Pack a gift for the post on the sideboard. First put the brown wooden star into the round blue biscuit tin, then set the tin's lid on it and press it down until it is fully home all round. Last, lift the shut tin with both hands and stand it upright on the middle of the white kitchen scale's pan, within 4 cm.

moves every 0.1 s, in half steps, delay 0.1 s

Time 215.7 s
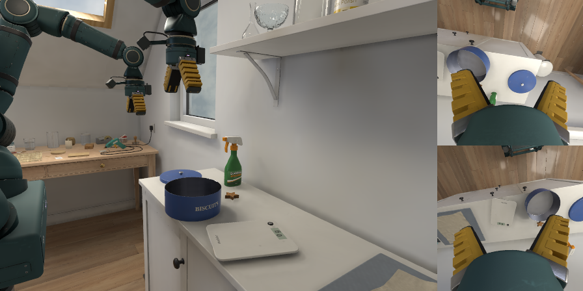C512 R475500404500600500448500585087e417444343 L424519485500600500448500585087e346445464

hold
L507504500501502498500
L521510502501506496497
L542520502500512493500
L561530502501518488500
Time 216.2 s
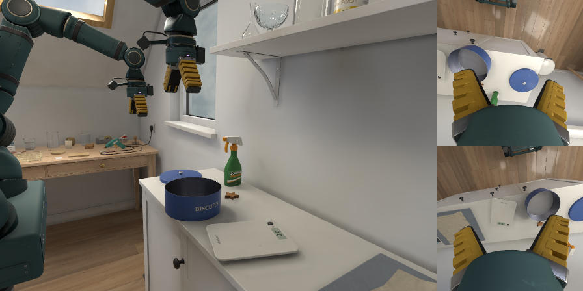C512 R475500404500600500448500585087e417444343 L427521485502600500451501587084e347445465

L577538503502522487500
L586542504503526485495
L593546504502528482500
L593546504501526481497
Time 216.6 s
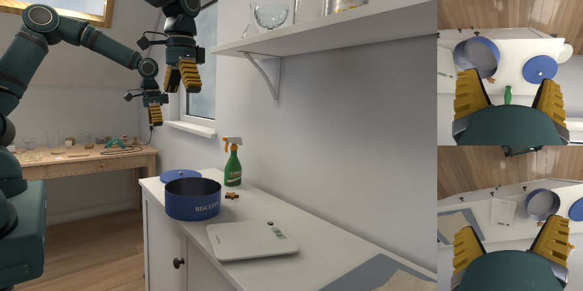C512 R475500404500600500448500585087e417444343 L444529486512599500467504594080e359450469

L593546504502526479500
L593544504503528481497
L593544504502528482500
L596546504502528482496
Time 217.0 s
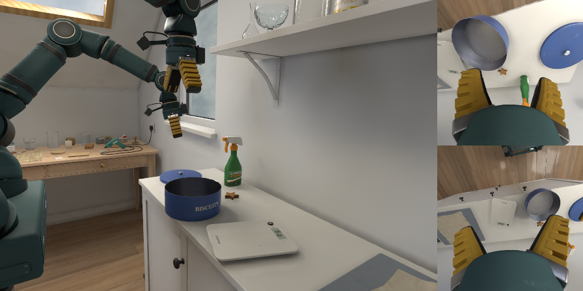C512 R475500404500600500448500585087e417444343 L464539487525597497487506599075e373458474

L598548505502528479500
L593546504502526479497
L593546504503526481500
L596546504503528481496
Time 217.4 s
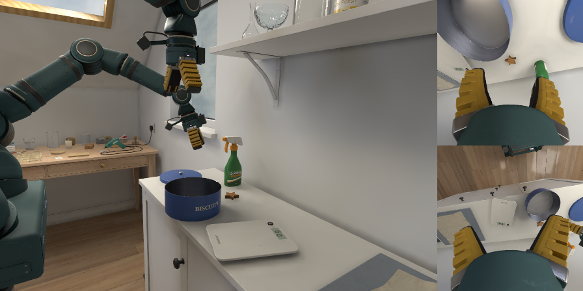C512 R475500404500600500448500585087e417444343 L484549488536593492508505600070e387472479

L590550505502528482500
L582554504502530479500
L563558503501522484500
L544562503501510491500
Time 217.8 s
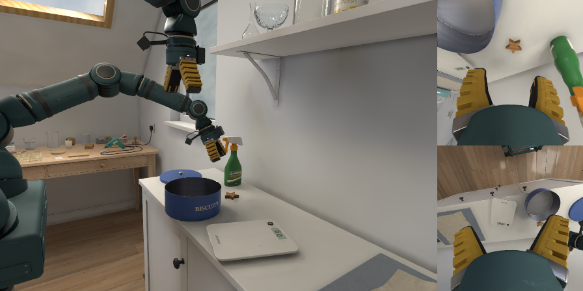C512 R475500404500600500448500585087e417444343 L503560489546588485530501596067e400491482

L528558502
L512544501
L502524501
hold
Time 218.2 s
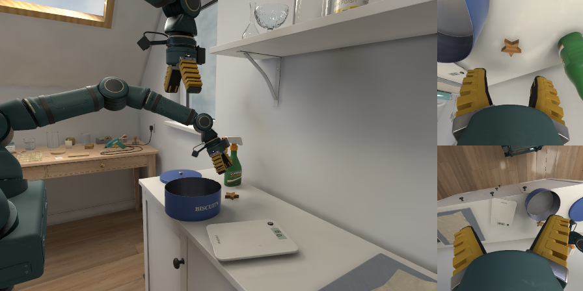C512 R475500404500600500448500585087e417444343 L508571489547587484532500595067e405502482

hold
L502502501500500500497
L507514500
L514530497500502500500
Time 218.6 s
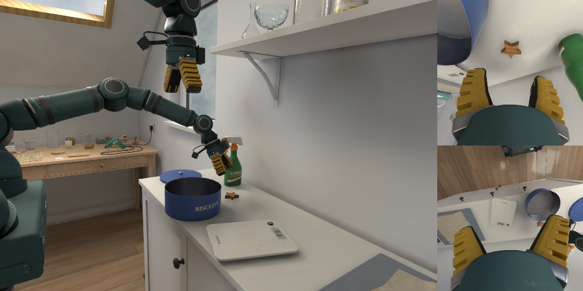C512 R475500404500600500448500585087e417444343 L508572489548587484532500595067e406503482

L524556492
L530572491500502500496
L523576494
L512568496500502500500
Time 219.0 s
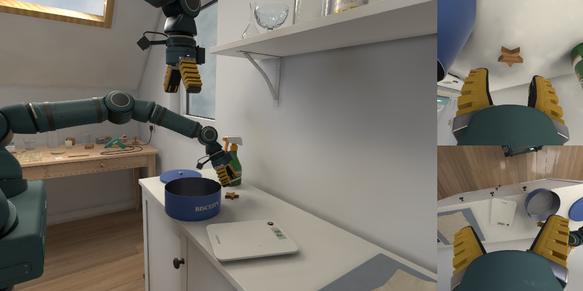C512 R475500404500600500448500585087e417444343 L513585488547587483534500594063e411514480

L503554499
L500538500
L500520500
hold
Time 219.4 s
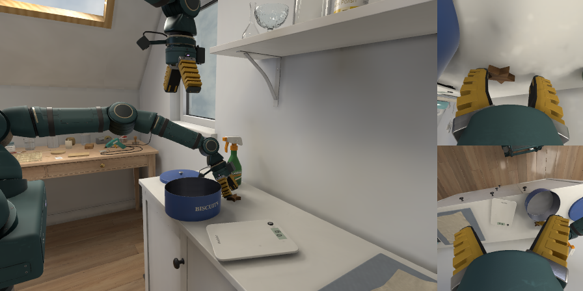C512 R475500404500600500448500585087e417444343 L514594487547586482534501594064e413524478

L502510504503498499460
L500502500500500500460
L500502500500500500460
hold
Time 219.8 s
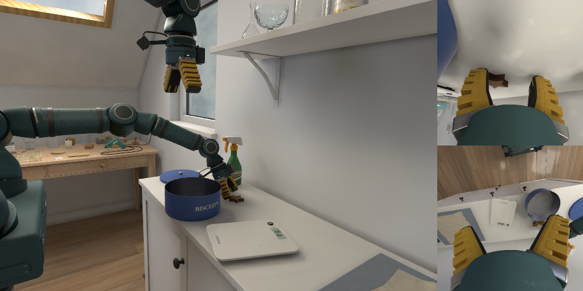C512 R475500404500600500448500585087e417444343 L514595487547586482534501594062e414525477

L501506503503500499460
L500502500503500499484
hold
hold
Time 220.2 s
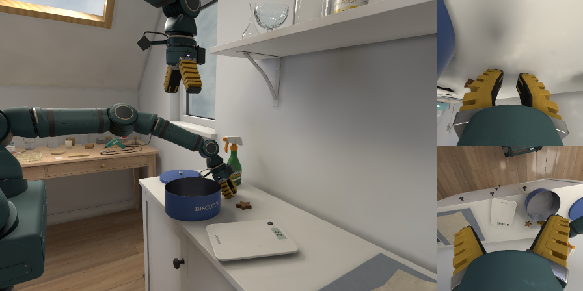C512 R475500404500600500448500585087e417444343 L514596487547587483534500594025e414525478

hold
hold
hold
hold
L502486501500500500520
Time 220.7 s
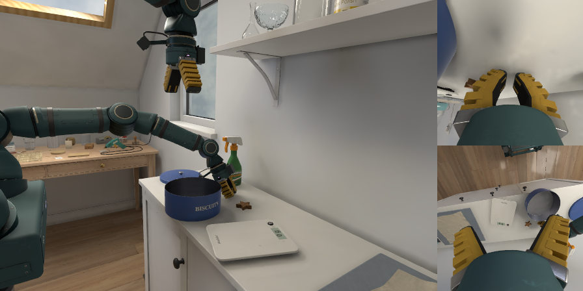C512 R475500404500600500448500585087e417444343 L514596487547587483534500594014e413524478

L501468498500498500540
L501452491500494500540
L503446485500488500540
L504448479501478498535
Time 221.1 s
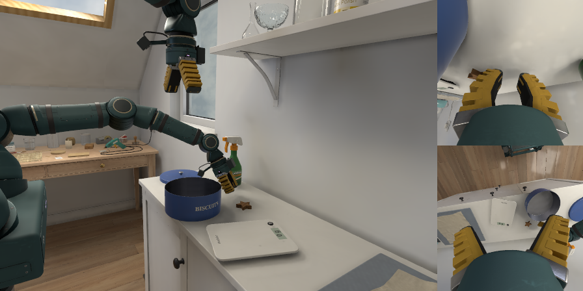C512 R475500404500600500448500585087e417444343 L514588486548587485531500595040e413519478

L505456474499468497500
L505458467499464497500
L505458467501464498500
L505460467502466497500
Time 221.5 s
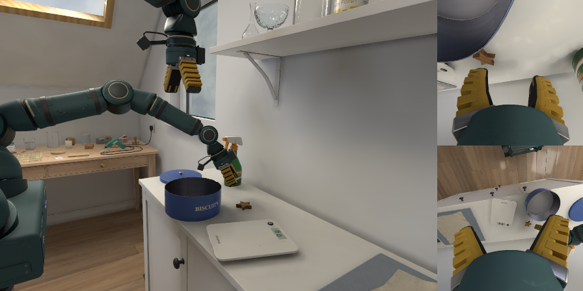C512 R475500404500600500448500585087e417444343 L515578480552586496509499600064e413505473

L505458467501464496500
L505460467499464497500
L507460468501464498500
L507460468502464497500
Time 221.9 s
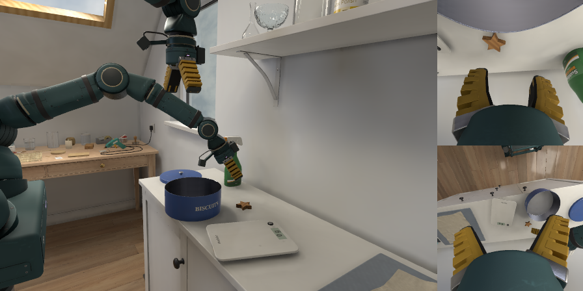C512 R475500404500600500448500585087e417444343 L516570473553584511482499598064e415493460

L505458467502464497500
L505458467499464497500
L505460467499464497500e506488437
L507466468502464497500e508496438
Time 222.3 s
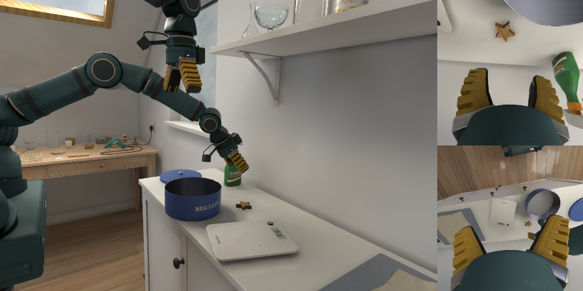C512 R475500404500600500448500585087e417444343 L518560467550583525456499590064e417486444

L504472472502464497500
L504478472502464497500
L504490476501466498500
L505514474501472498500
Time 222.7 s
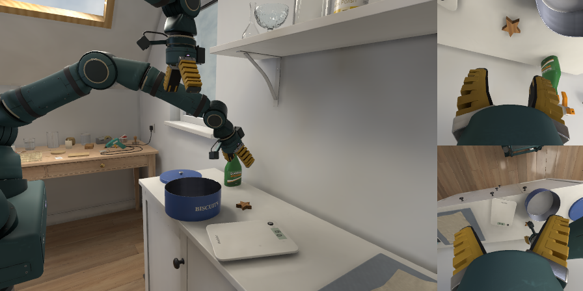C512 R475500404500600500448500585087e417444343 L518555460544581538434500575064e418486431

L505538474499480497500
L502562482501488498500
L502570494
L500562500500500500500
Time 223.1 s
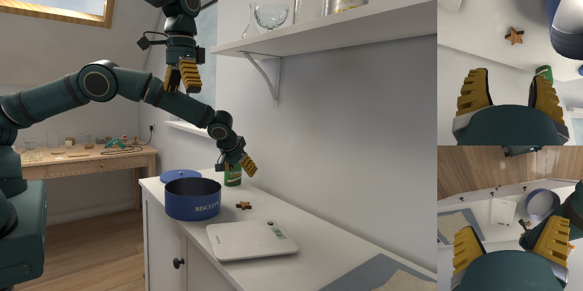C512 R475500404500600500448500585087e417444343 L519564456539581544425500566064e421493424

L501538503
L500520500
hold
L500500500
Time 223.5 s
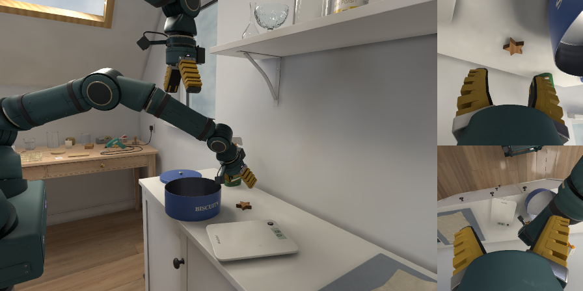C512 R475500404500600500448500585087e417444343 L519572456539581544425500566064e423499423

hold
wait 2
L504510505
L509522511
L516536520
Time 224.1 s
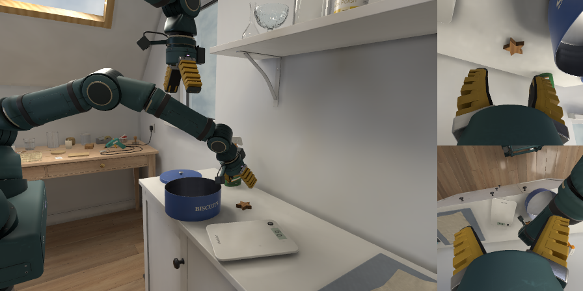C512 R475500404500600500448500585087e417444343 L520572456539581544425500566064e424499423

L519548525500500500497
L520562528
L519568525
L512562515500500500500
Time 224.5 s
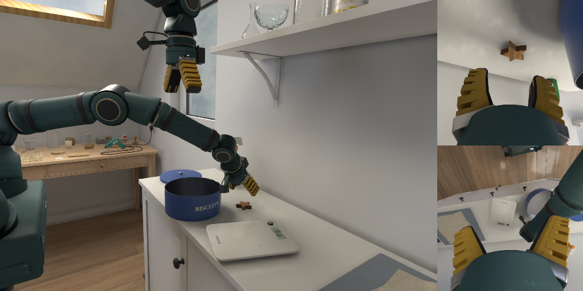C512 R475500404500600500448500585087e417444343 L523582461539581544425500566063e427511428

L505552503
L501536498
L500528500
L502514501
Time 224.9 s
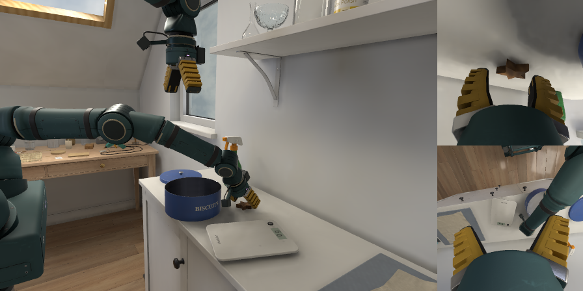C512 R475500404500600500448500585087e417444343 L525594463539581544425500566063e428523430

L500504500
hold
L500500500500500500460
L500500500500500500460
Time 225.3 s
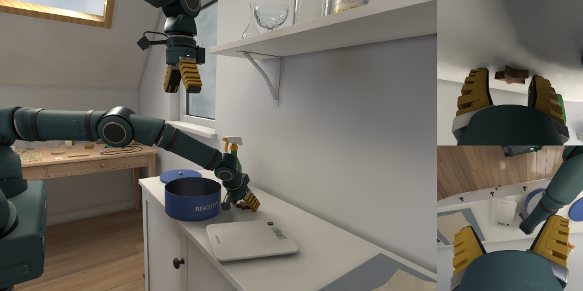C512 R475500404500600500448500585087e417444343 L525596463539581544425500566063e428525430

L500500500500500500460
hold
hold
L500502500500500500467
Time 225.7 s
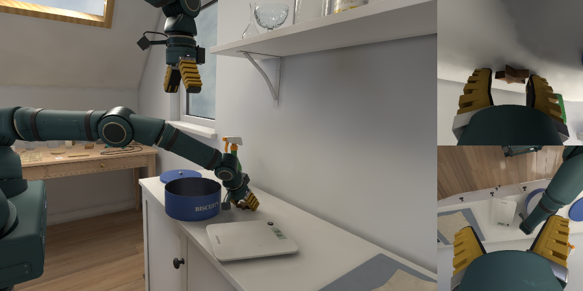C512 R475500404500600500448500585087e417444343 L525595463539581544425500566045e428525430

hold
hold
hold
hold
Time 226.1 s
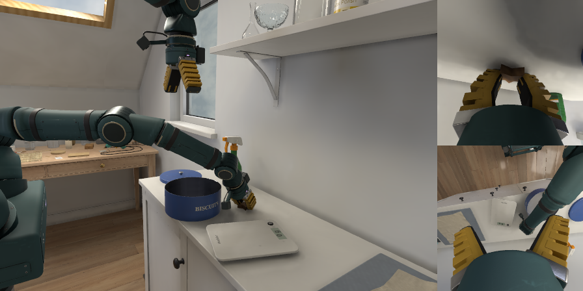C512 R475500404500600500448500585087e417444343 L525595463539581544425500566027e428524430

hold
hold
L501492503
L501472503
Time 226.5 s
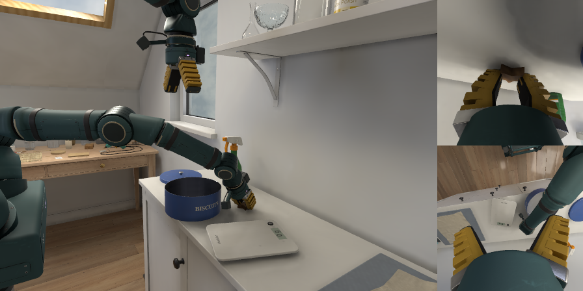C512 R475500404500600500448500585087e417444343 L525595463539581544425500566026e428524430

L500442500
L497420498
L484404502
L469406506
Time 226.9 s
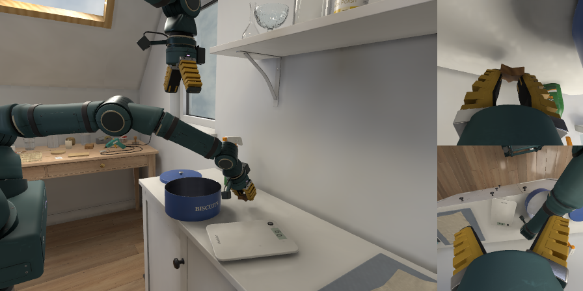C512 R475500404500600500448500585087e417444343 L525584463539581544425500566026e427515430

L443422513e464382496
L418450518
L403476520
L397494521
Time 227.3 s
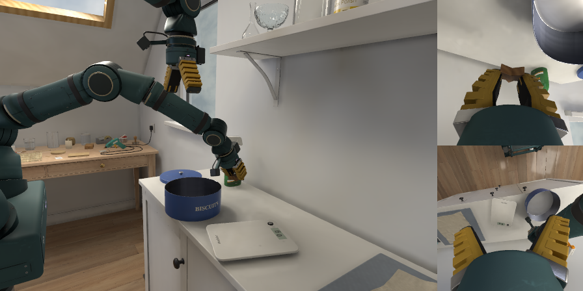C512 R475500404500600500448500585087e417444343 L513568466539581544425500566026e420490428

L403502520
L416504518
L435504514
L458502508
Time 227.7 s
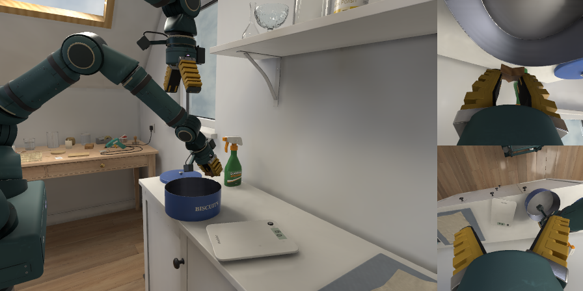C512 R475500404500600500448500585087e417444343 L493567470539581544425500566026e411475424

L481502504
hold
hold
hold
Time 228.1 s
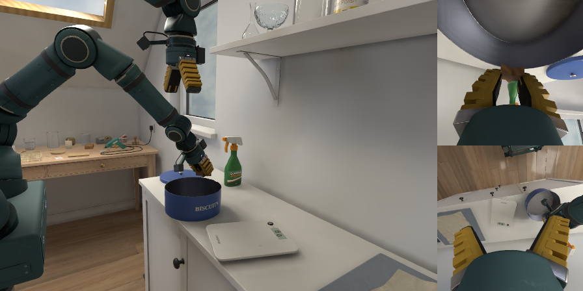C512 R475500404500600500448500585087e417444343 L487567471539581544425500566026e409473422

hold
L500512500
L500526500
L498546499
L498562499
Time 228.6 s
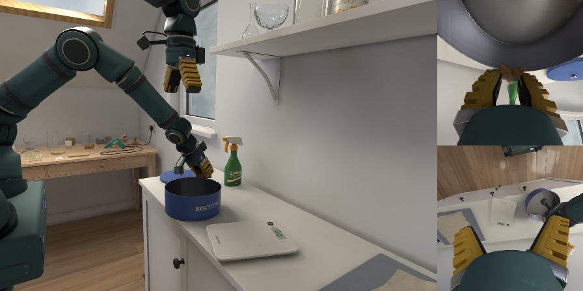C512 R475500404500600500448500585087e417444343 L487570471539581544425500566026e410474422

L498574499
L500576500
L500566500500500500500
L500554500
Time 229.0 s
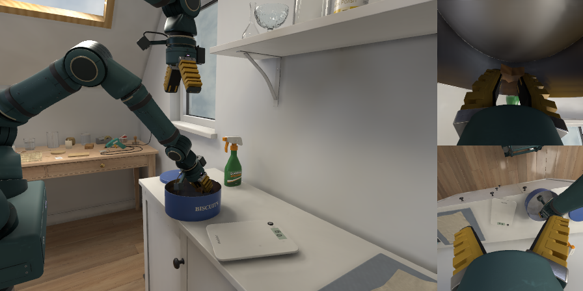C512 R475500404500600500448500585087e417444343 L487585471539581544425500566026e417485418

L500538500
L500526500500500500527
L500514500
L498506499
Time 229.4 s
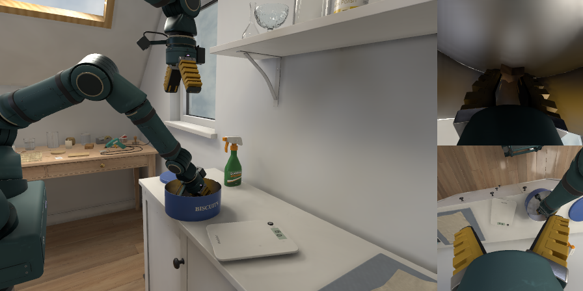C512 R475500404500600500448500585087e417444343 L487594471539581544425500566026e420492417

hold
hold
hold
hold
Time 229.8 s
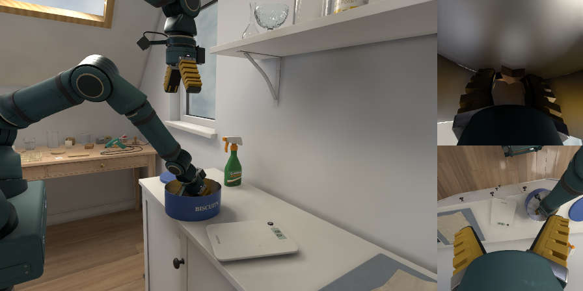C512 R475500404500600500448500585087e417444343 L487595470539581544425500566049e420493417

hold
L500484500
L500466500
L500440500
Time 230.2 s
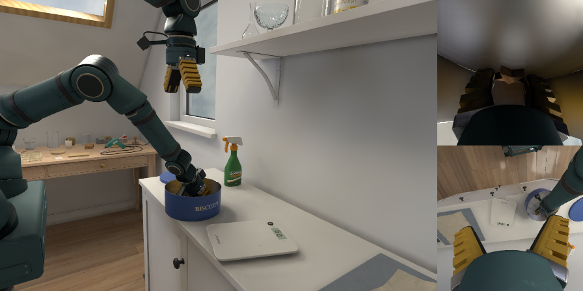C512 R475500404500600500448500585087e417444343 L487593471539581544425500566049e420492417

L500418500
L500402500
L498400506499498502500
L487424534492494504500
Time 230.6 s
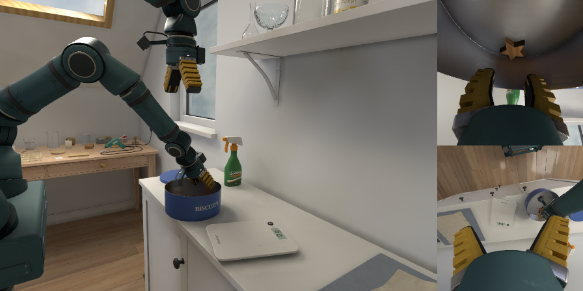C512 R475500404500600500448500585087e417444343 L487577471539581544425500566049e413479420

L475452567484488509497e466454605
L463482591481484511500e473476624
L460496603478482512500e473492624
L457502604475480512500
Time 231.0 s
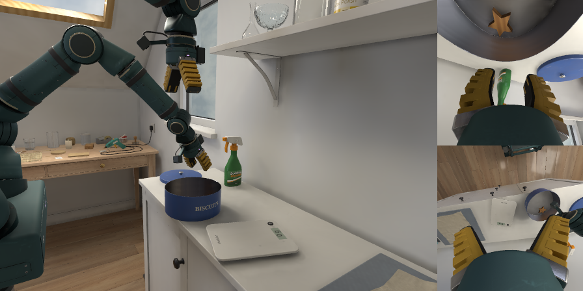C512 R475500404500600500448500585087e417443343 L482565483531587539420502560049e406469438

L460504600475482512497
L457504604477482513500
L459504602478480512500
L460502600478480512500
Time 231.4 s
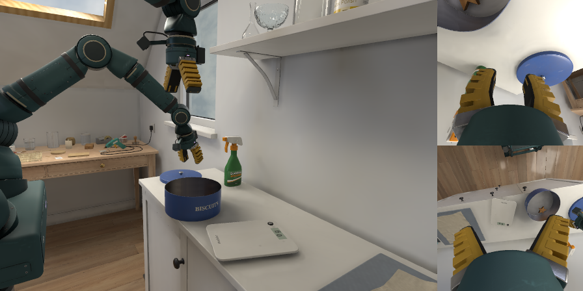C512 R475500404500600500448500585087e417444343 L472566505518595526412503547046e400472462

L460504600477482513496
L461504599476482511500
L461508599478482512500
L466518583482484509500
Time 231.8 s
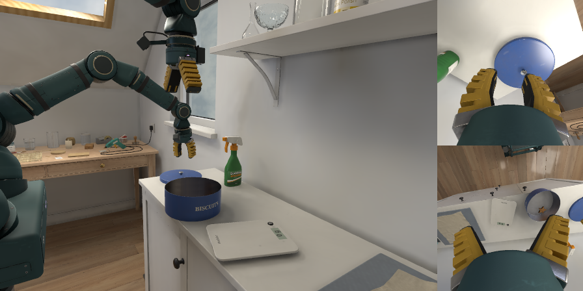C512 R475500404500600500448500585087e417444343 L463566527506599511406502533044e397482479

L475532560486488507500
L485534533492494504500
L496532514
L501518503
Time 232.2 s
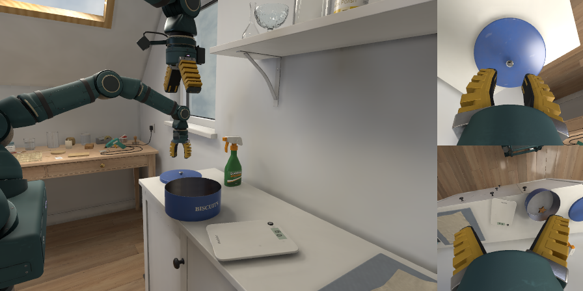C512 R475500404500600500448500585087e417444343 L457572541500600500403500525044e397495488

L500506500
hold
hold
hold
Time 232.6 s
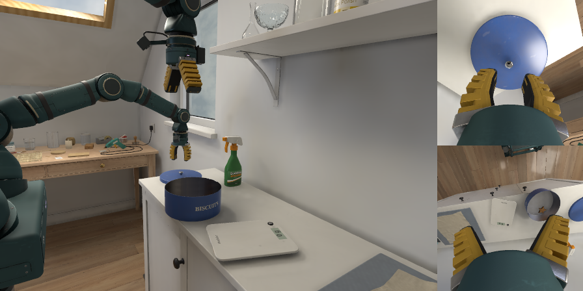C512 R475500404500600500448500585087e417444343 L457574541500600500403500525044e397497489

L501512498
L503528499
L503548499
L502560501
L500560500
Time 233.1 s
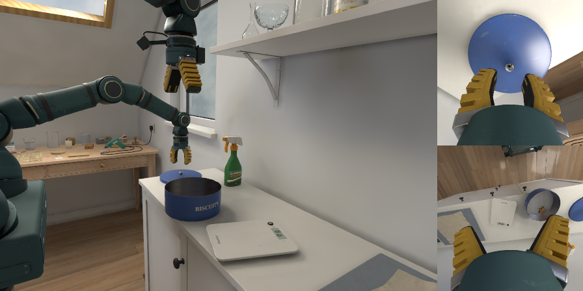C512 R475500404500600500448500585087e417444343 L458580541500600500403500525044e398500489

L500552500
L500538500
L500528500
L500516500
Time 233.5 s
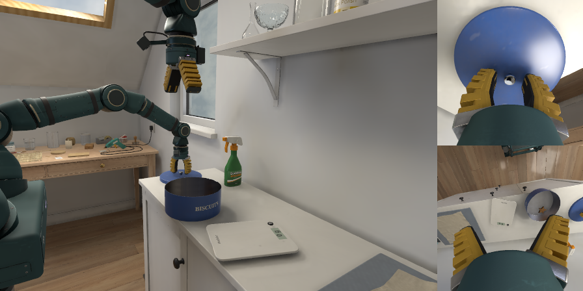C512 R475500404500600500448500585087e417444343 L458591541500600500403500525044e400507490

hold
hold
L500506500500498500490
L500506500500498500490
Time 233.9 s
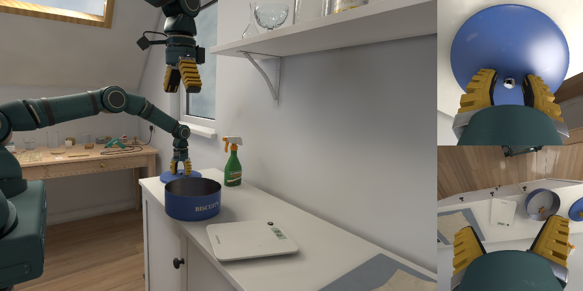C512 R475500404500600500448500585087e417444343 L458592541500600500403500525044e400508491

L500506500499500502490
hold
hold
L498506499500500500490
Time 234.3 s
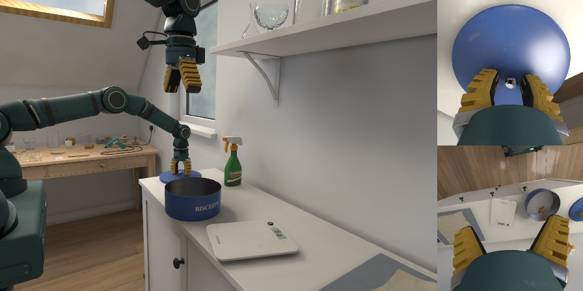C512 R475500404500600500448500585087e417444343 L458592541500600500403500524037e400508490

L498506499500500500490
L498506499500500500490
L498506499499500502478
hold
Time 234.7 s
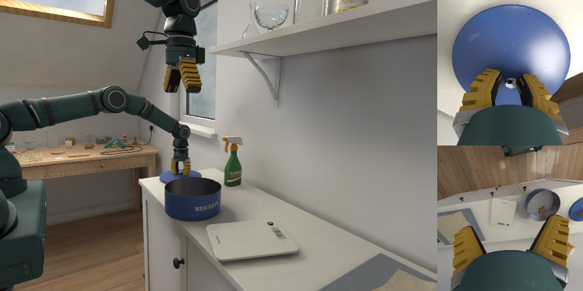C512 R475500404500600500448500585087e417444343 L458592541500600500403500524029e400508490

L500506500500500500500
hold
L500504500500500500494
hold
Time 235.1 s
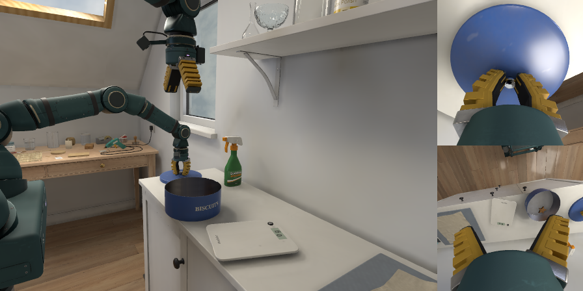C512 R475500404500600500448500585087e417444343 L458592541500600500403500524016e400508490

hold
L500490500
L500470500
L500440500
L501418496500500500504
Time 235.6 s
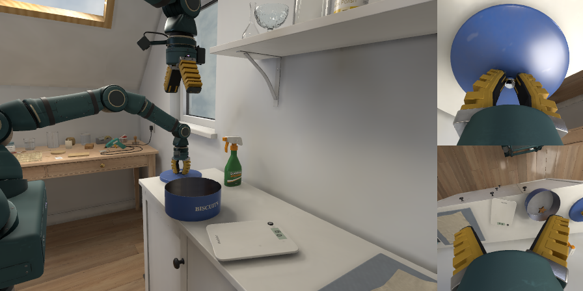C512 R475500404500600500448500585087e417444343 L458590541500600500403500524016e400506490

L505404482
L507406464
L515426438
L522446413
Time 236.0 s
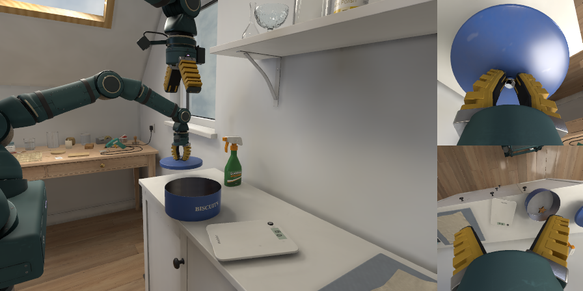C512 R475500404500600500448500585087e417444343 L459571537500600500403500524016e398493486

L525472401
L527488395
L526498392
L527502395
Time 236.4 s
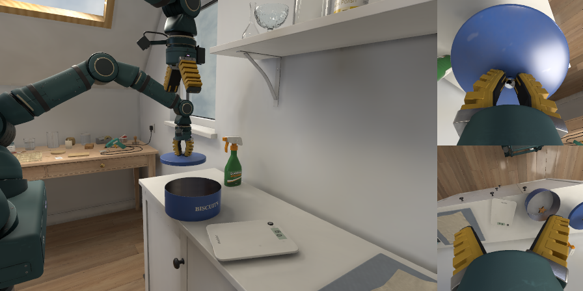C512 R475500404500600500448500585087e417444343 L464564517500600500403500524016e398481476

L527500395
L527500395
L527500395
L525502394
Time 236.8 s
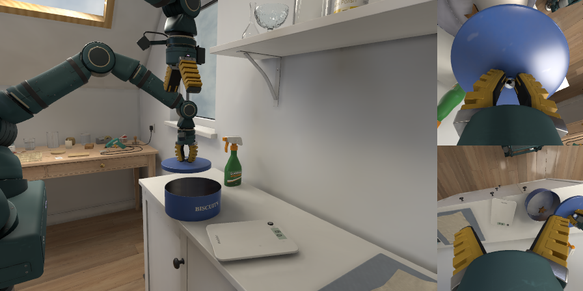C512 R475500404500600500448500585087e417444343 L470564494500600500403500524016e401475465

L526502392
L525502397
L523506407
L520512420
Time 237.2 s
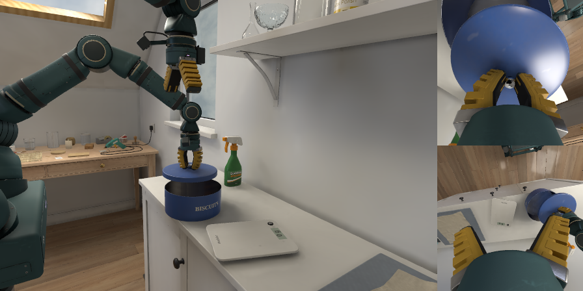C512 R475500404500600500448500585087e417444343 L475565471500600500403500524016e405473454

L513520451
L506522477
L502514494
L501504498
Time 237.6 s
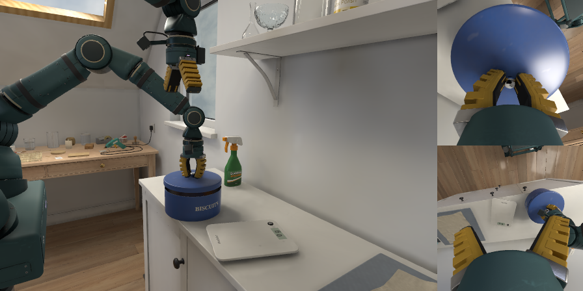C512 R475500404500600500448500585087e417444343 L478568459500600500403500524016e408474448

hold
hold
L500500500
L502506501
L502510501
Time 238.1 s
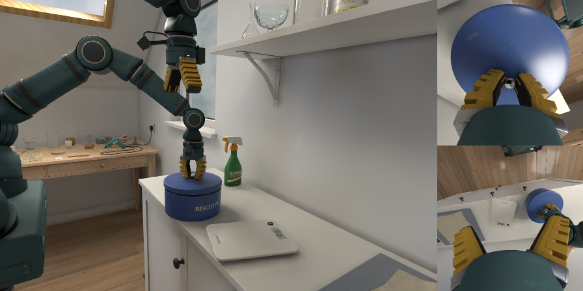C512 R475500404500600500448500585087e417444343 L479569459500600500403500524016e408475448

L501514503
L500514500
L498514499
L500512500
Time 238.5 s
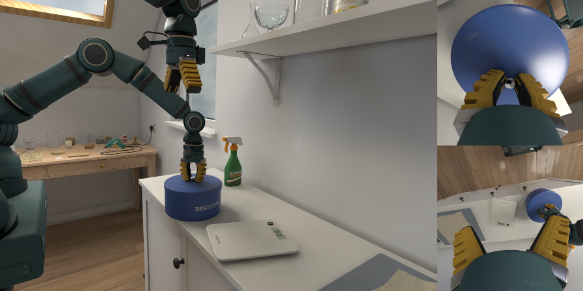C512 R475500404500600500448500585087e417444343 L479572459500600500403500524016e409476448

L500512500
L500512500
L500512500
L500516500
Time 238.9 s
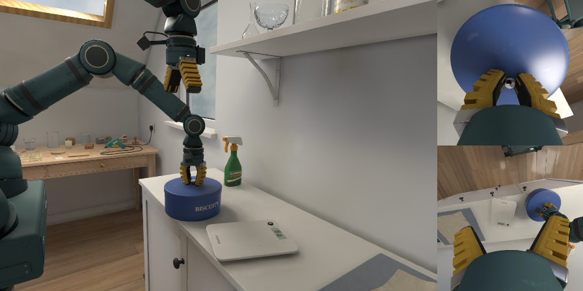C512 R475500404500600500448500585087e417444343 L479574459500600500403500524016e410477448

L500522500
L500526500
L500532500
L500536500
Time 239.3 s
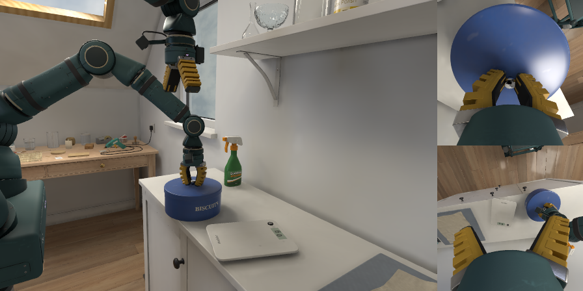C512 R475499404500600500448500585087e417443343 L479575459501600500403501524016e410478448

L500538500
L500538500501500503504
L500540500
hold
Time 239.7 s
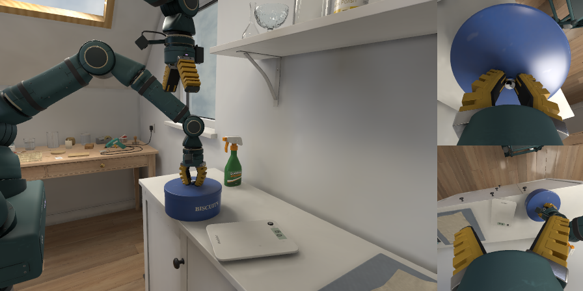C512 R475499404500600500448500585087e417444343 L479575459501600500403501524016e411478448

hold
L500542500
hold
hold
R508510506501504503500 L500532500501500503506
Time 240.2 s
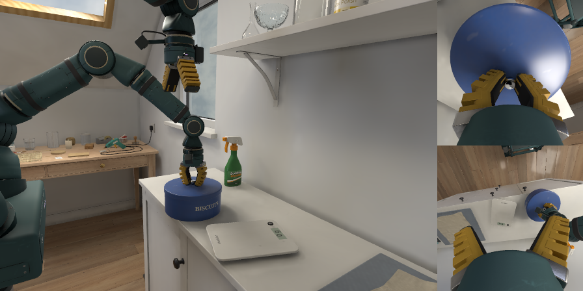C512 R474499404500600500448500585087e417444343 L479575459501600500403501524017e411478448

R512518508501510506500 L500524500501500503510
R513530509503518509500 L500516500
R514538512504524512496 L500510500499500502520
R514546514504528515500 L500510500
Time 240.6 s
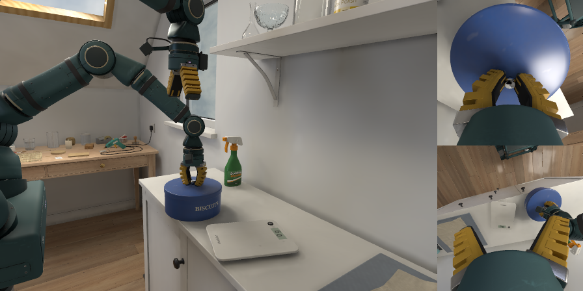C512 R476504405495600502457496590087e419444345 L479575459500600500403500524018e410478448

R515550517505530518494 L499506502
R515552517505532518500 L497494501497498501500
R515550517506530516500 L498476503493494500500
R514552514506532516497 L496460509484488499500
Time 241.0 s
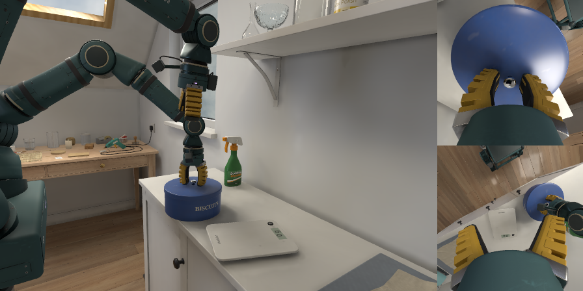C512 R479515409484598508479489597081e425447350 L479574459500600498403500523037e410478448

R513550513506532516495 L489456519477482499506
R514550514505532518500 L485472533474478499500
R515550517505532518500 L482490541472476498511
R516552516506532516500 L479498546471476497500
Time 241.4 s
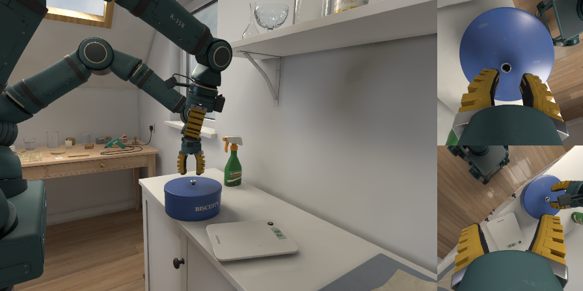C512 R482525412474595516504484599077e432451354 L476566464502598482401504509038e405474456

R513552516506532516496 L476500547469476496509
R512550515506532516500 L476500547469476496500
R514552514506532516497 L477502549469476499504
R514550514506530516500 L479504546471478497500
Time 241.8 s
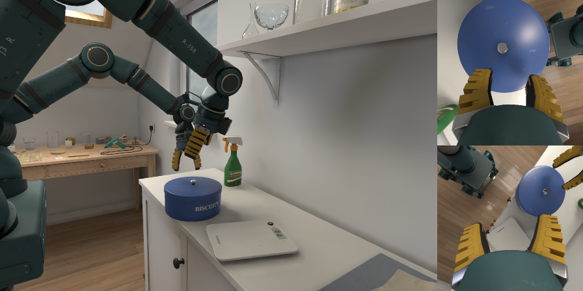C512 R485537415468591527530482594072e438455357 L471566475510592462401507490059e399476470

R514550514505530518497 L479508546471476497500
R513550516505532518500 L478512548471476497500
R513552516506532516497 L478518548471476497500
R514552514506532516500 L480522544472478498500
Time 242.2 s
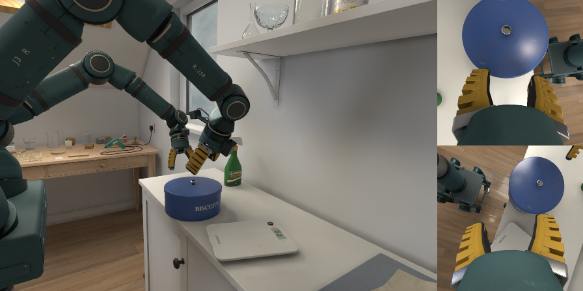C512 R489548419464585539553485583068e445461360 L467568485520581445404504471060e393481482

R514550514504532515496 L482522538477482499500
R514550514504532515500 L487518527484486499500
R514550514506532516497 L491512518488492499500
R514550514506532516500 L497506508494496498500
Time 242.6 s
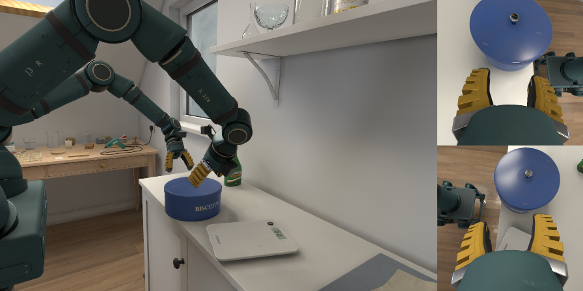C512 R492559422465579550573490568064e451468362 L463572492529572436409500459060e389487491

R514550514505532518500
R512544515506528516500 L500502500
R511538512504524512497
R509530508503518509500
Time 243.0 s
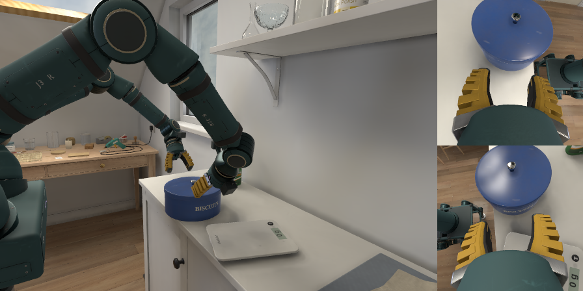C512 R494569425467572561587497550062e457475362 L463573493530570435409500458060e388488492

R507520504501512506500
R503508502502506501500
hold
R498500499500500500500
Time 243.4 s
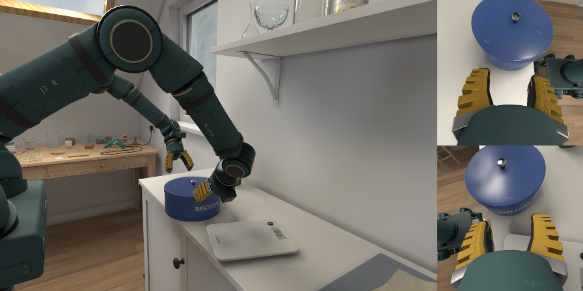C512 R496572426470570564590500543062e460479362 L463573493530570436409500458060e388488492

hold
R499502502 L500502500
R497514505 L502514494
R493532510 L505532489
R491556518 L511554481
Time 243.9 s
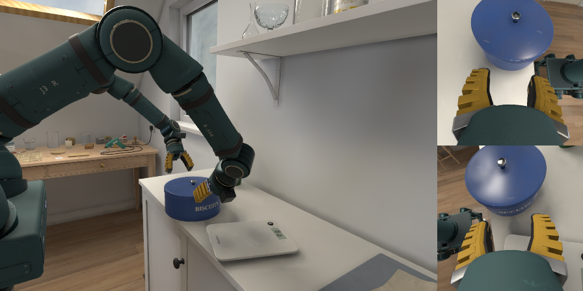C512 R495573427470571564590500543062e460479362 L463574492530571436409500458060e389489492

R487570523 L513568477
R483568525 L512566474500498500500
R484554523 L512552474
R486530524 L512528472
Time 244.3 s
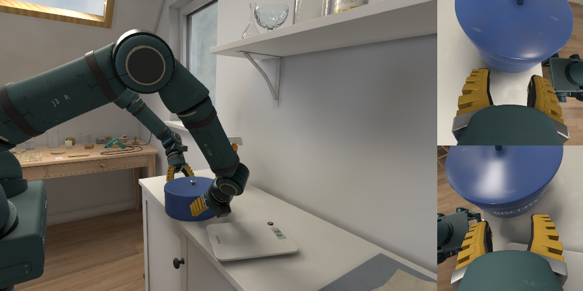C512 R492587431469571564590500543062e464488366 L465587488530570436410499457060e393497493

R486514524 L512514472
R488504526 L512504474
R489502524 L510502478
R487500520 L509500479
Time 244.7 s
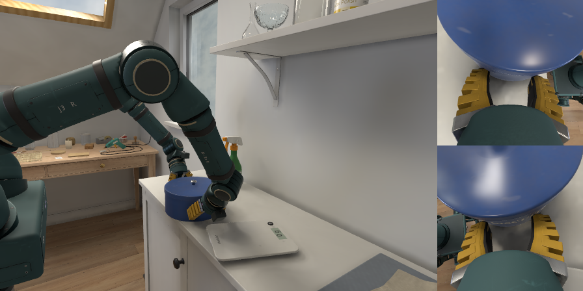C512 R490591436470571564591500542062e465491369 L467591483530571436410499457061e396499491

R487500520
R487500520502496501496 L511500481
L511500481498502499508
hold
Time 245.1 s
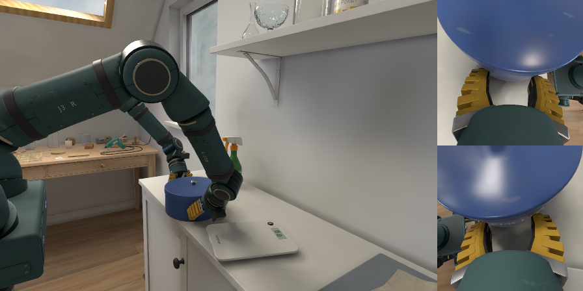C512 R490591436471571564591500542063e465491369 L467591483530571436410500457061e395499491

hold
hold
hold
hold
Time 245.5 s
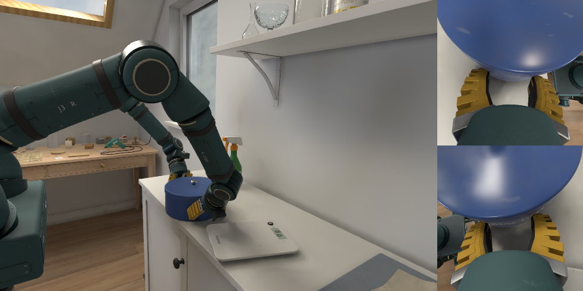C512 R490591436471571564591500541062e465491369 L468591483530571436410500457061e395499491

R485486519 L509486479
R488470518 L510470478
R490446515 L512446474
R494432506 L518432466
R509436487 L533436447
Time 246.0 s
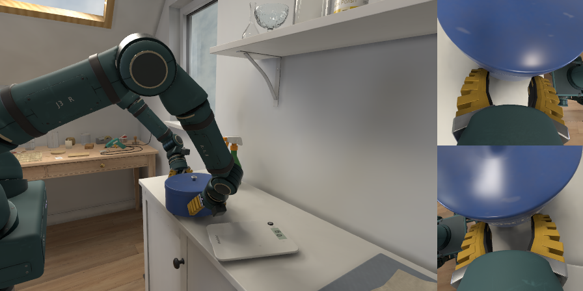C512 R491586436471571564591500541062e463487368 L468586483530571437410500456062e394494490

R524448468 L548446428
R537470452 L559468412
R541486446 L563484405498502499500
R540496443 L563494402
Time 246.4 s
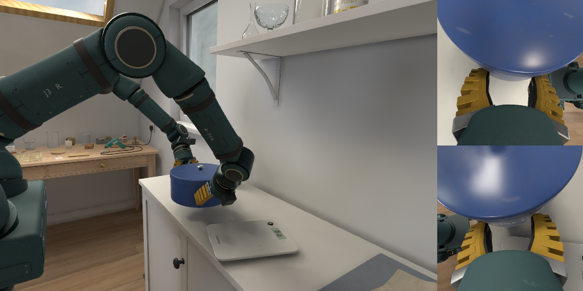C512 R498575426471571564591500541062e461481363 L475575473530571437410500456062e397488484

R540498443 L564494403
R542498444 L561496404
R542500444 L564496403
R542500444 L563496405
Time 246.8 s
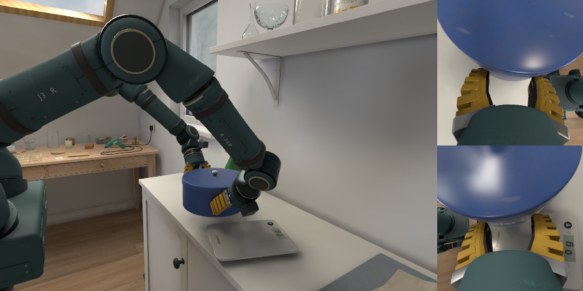C512 R510575410471571564591500541062e464485356 L487575457530571437410499457062e405491476

R542500444 L563496402
R542502444 L563498402
R540508447 L560502406
R532522459 L551516419
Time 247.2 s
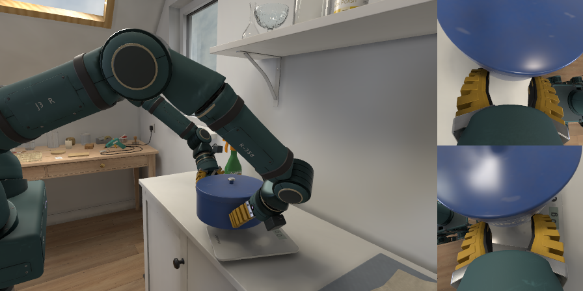C512 R521575394472571564591500541062e467491350 L499576441530571437410499457062e413495466

R520536477 L539530435
R507538497 L525532454
R495530511 L515524469
R489516519 L507510478
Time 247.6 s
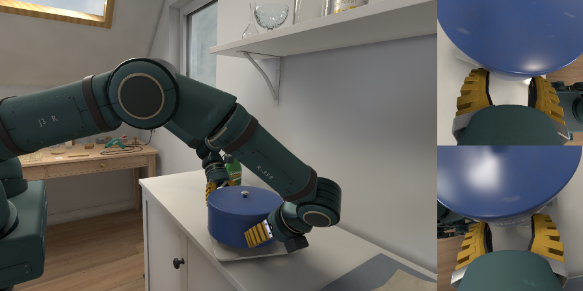C512 R528581384472571564591500541062e471501347 L506582431530571437410499457062e419503459

L506500480
hold
hold
R489506519 L507502478
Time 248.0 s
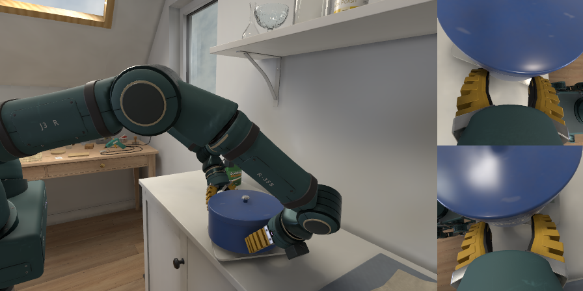C512 R528583384472571564591500541062e471503347 L506584431530571436410500457062e420505459

R488514521 L507510478
R488518521 L509514479
R488516521 L508510481
L506504480
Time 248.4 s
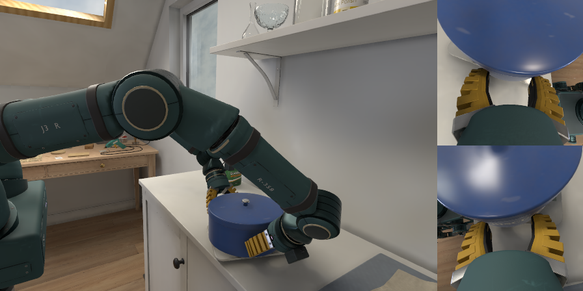C512 R529586384472571564591500540062e472504347 L506587431530571436410500457062e420507459

hold
hold
R495502511502494501510 L502500489500500500510
R498500499502494501509 L496500502500500500509
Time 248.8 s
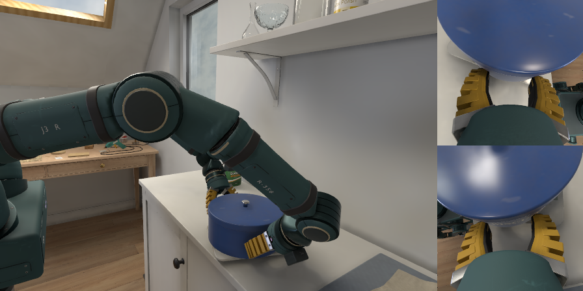C512 R528587384472571564591500540062e472505347 L506587431530571436410500457062e420507459

R503494478 L484494521
R508484459500496500518 L472484539500500500517
R506456451 L466458544
R501434452500498500510 L462436542500500500510
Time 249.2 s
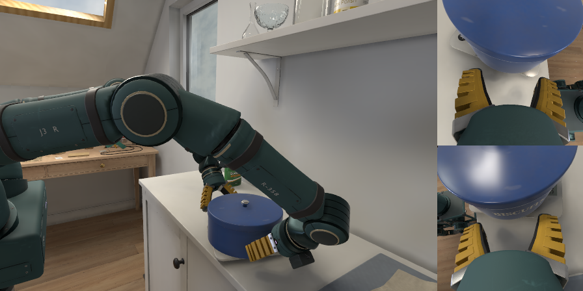C512 R529584378470570564591500543074e472506345 L502584436530571436410499457074e418504463

R496424459 L462424535
R495428468499500502512 L467426528
R496446478 L477444521
R497466486 L486464514
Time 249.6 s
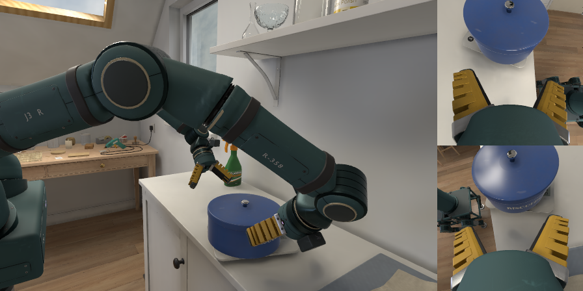C512 R529569370470571564590500543086e469497341 L495569443531571436410500457085e410490468

R500484493 L494484506
L499494502
hold
hold
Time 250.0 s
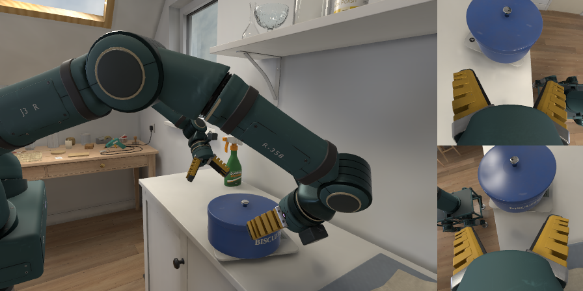C512 R529566369469571564590501543086e468494340 L493566444530571436410500457085e407486468

hold
hold
hold
hold
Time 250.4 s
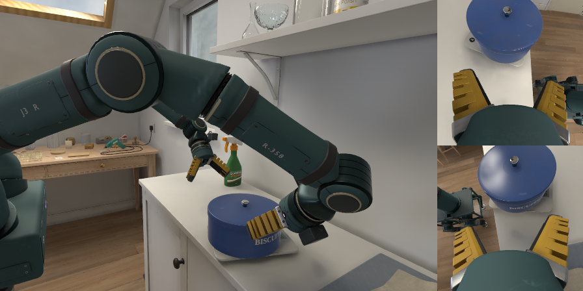C512 R529566369469571564590501543087e468494340 L493566444530571436410499457085e407486468

hold
hold
hold
hold
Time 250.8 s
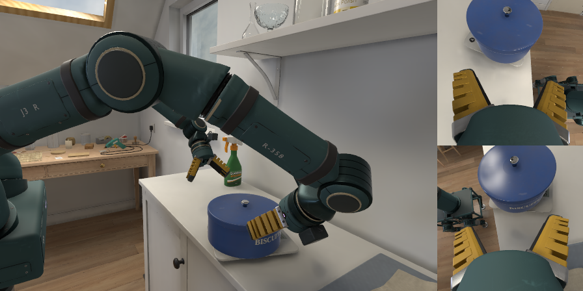C512 R529566369469571564590501543087e468494340 L493566444530571436410499457085e407486468

done
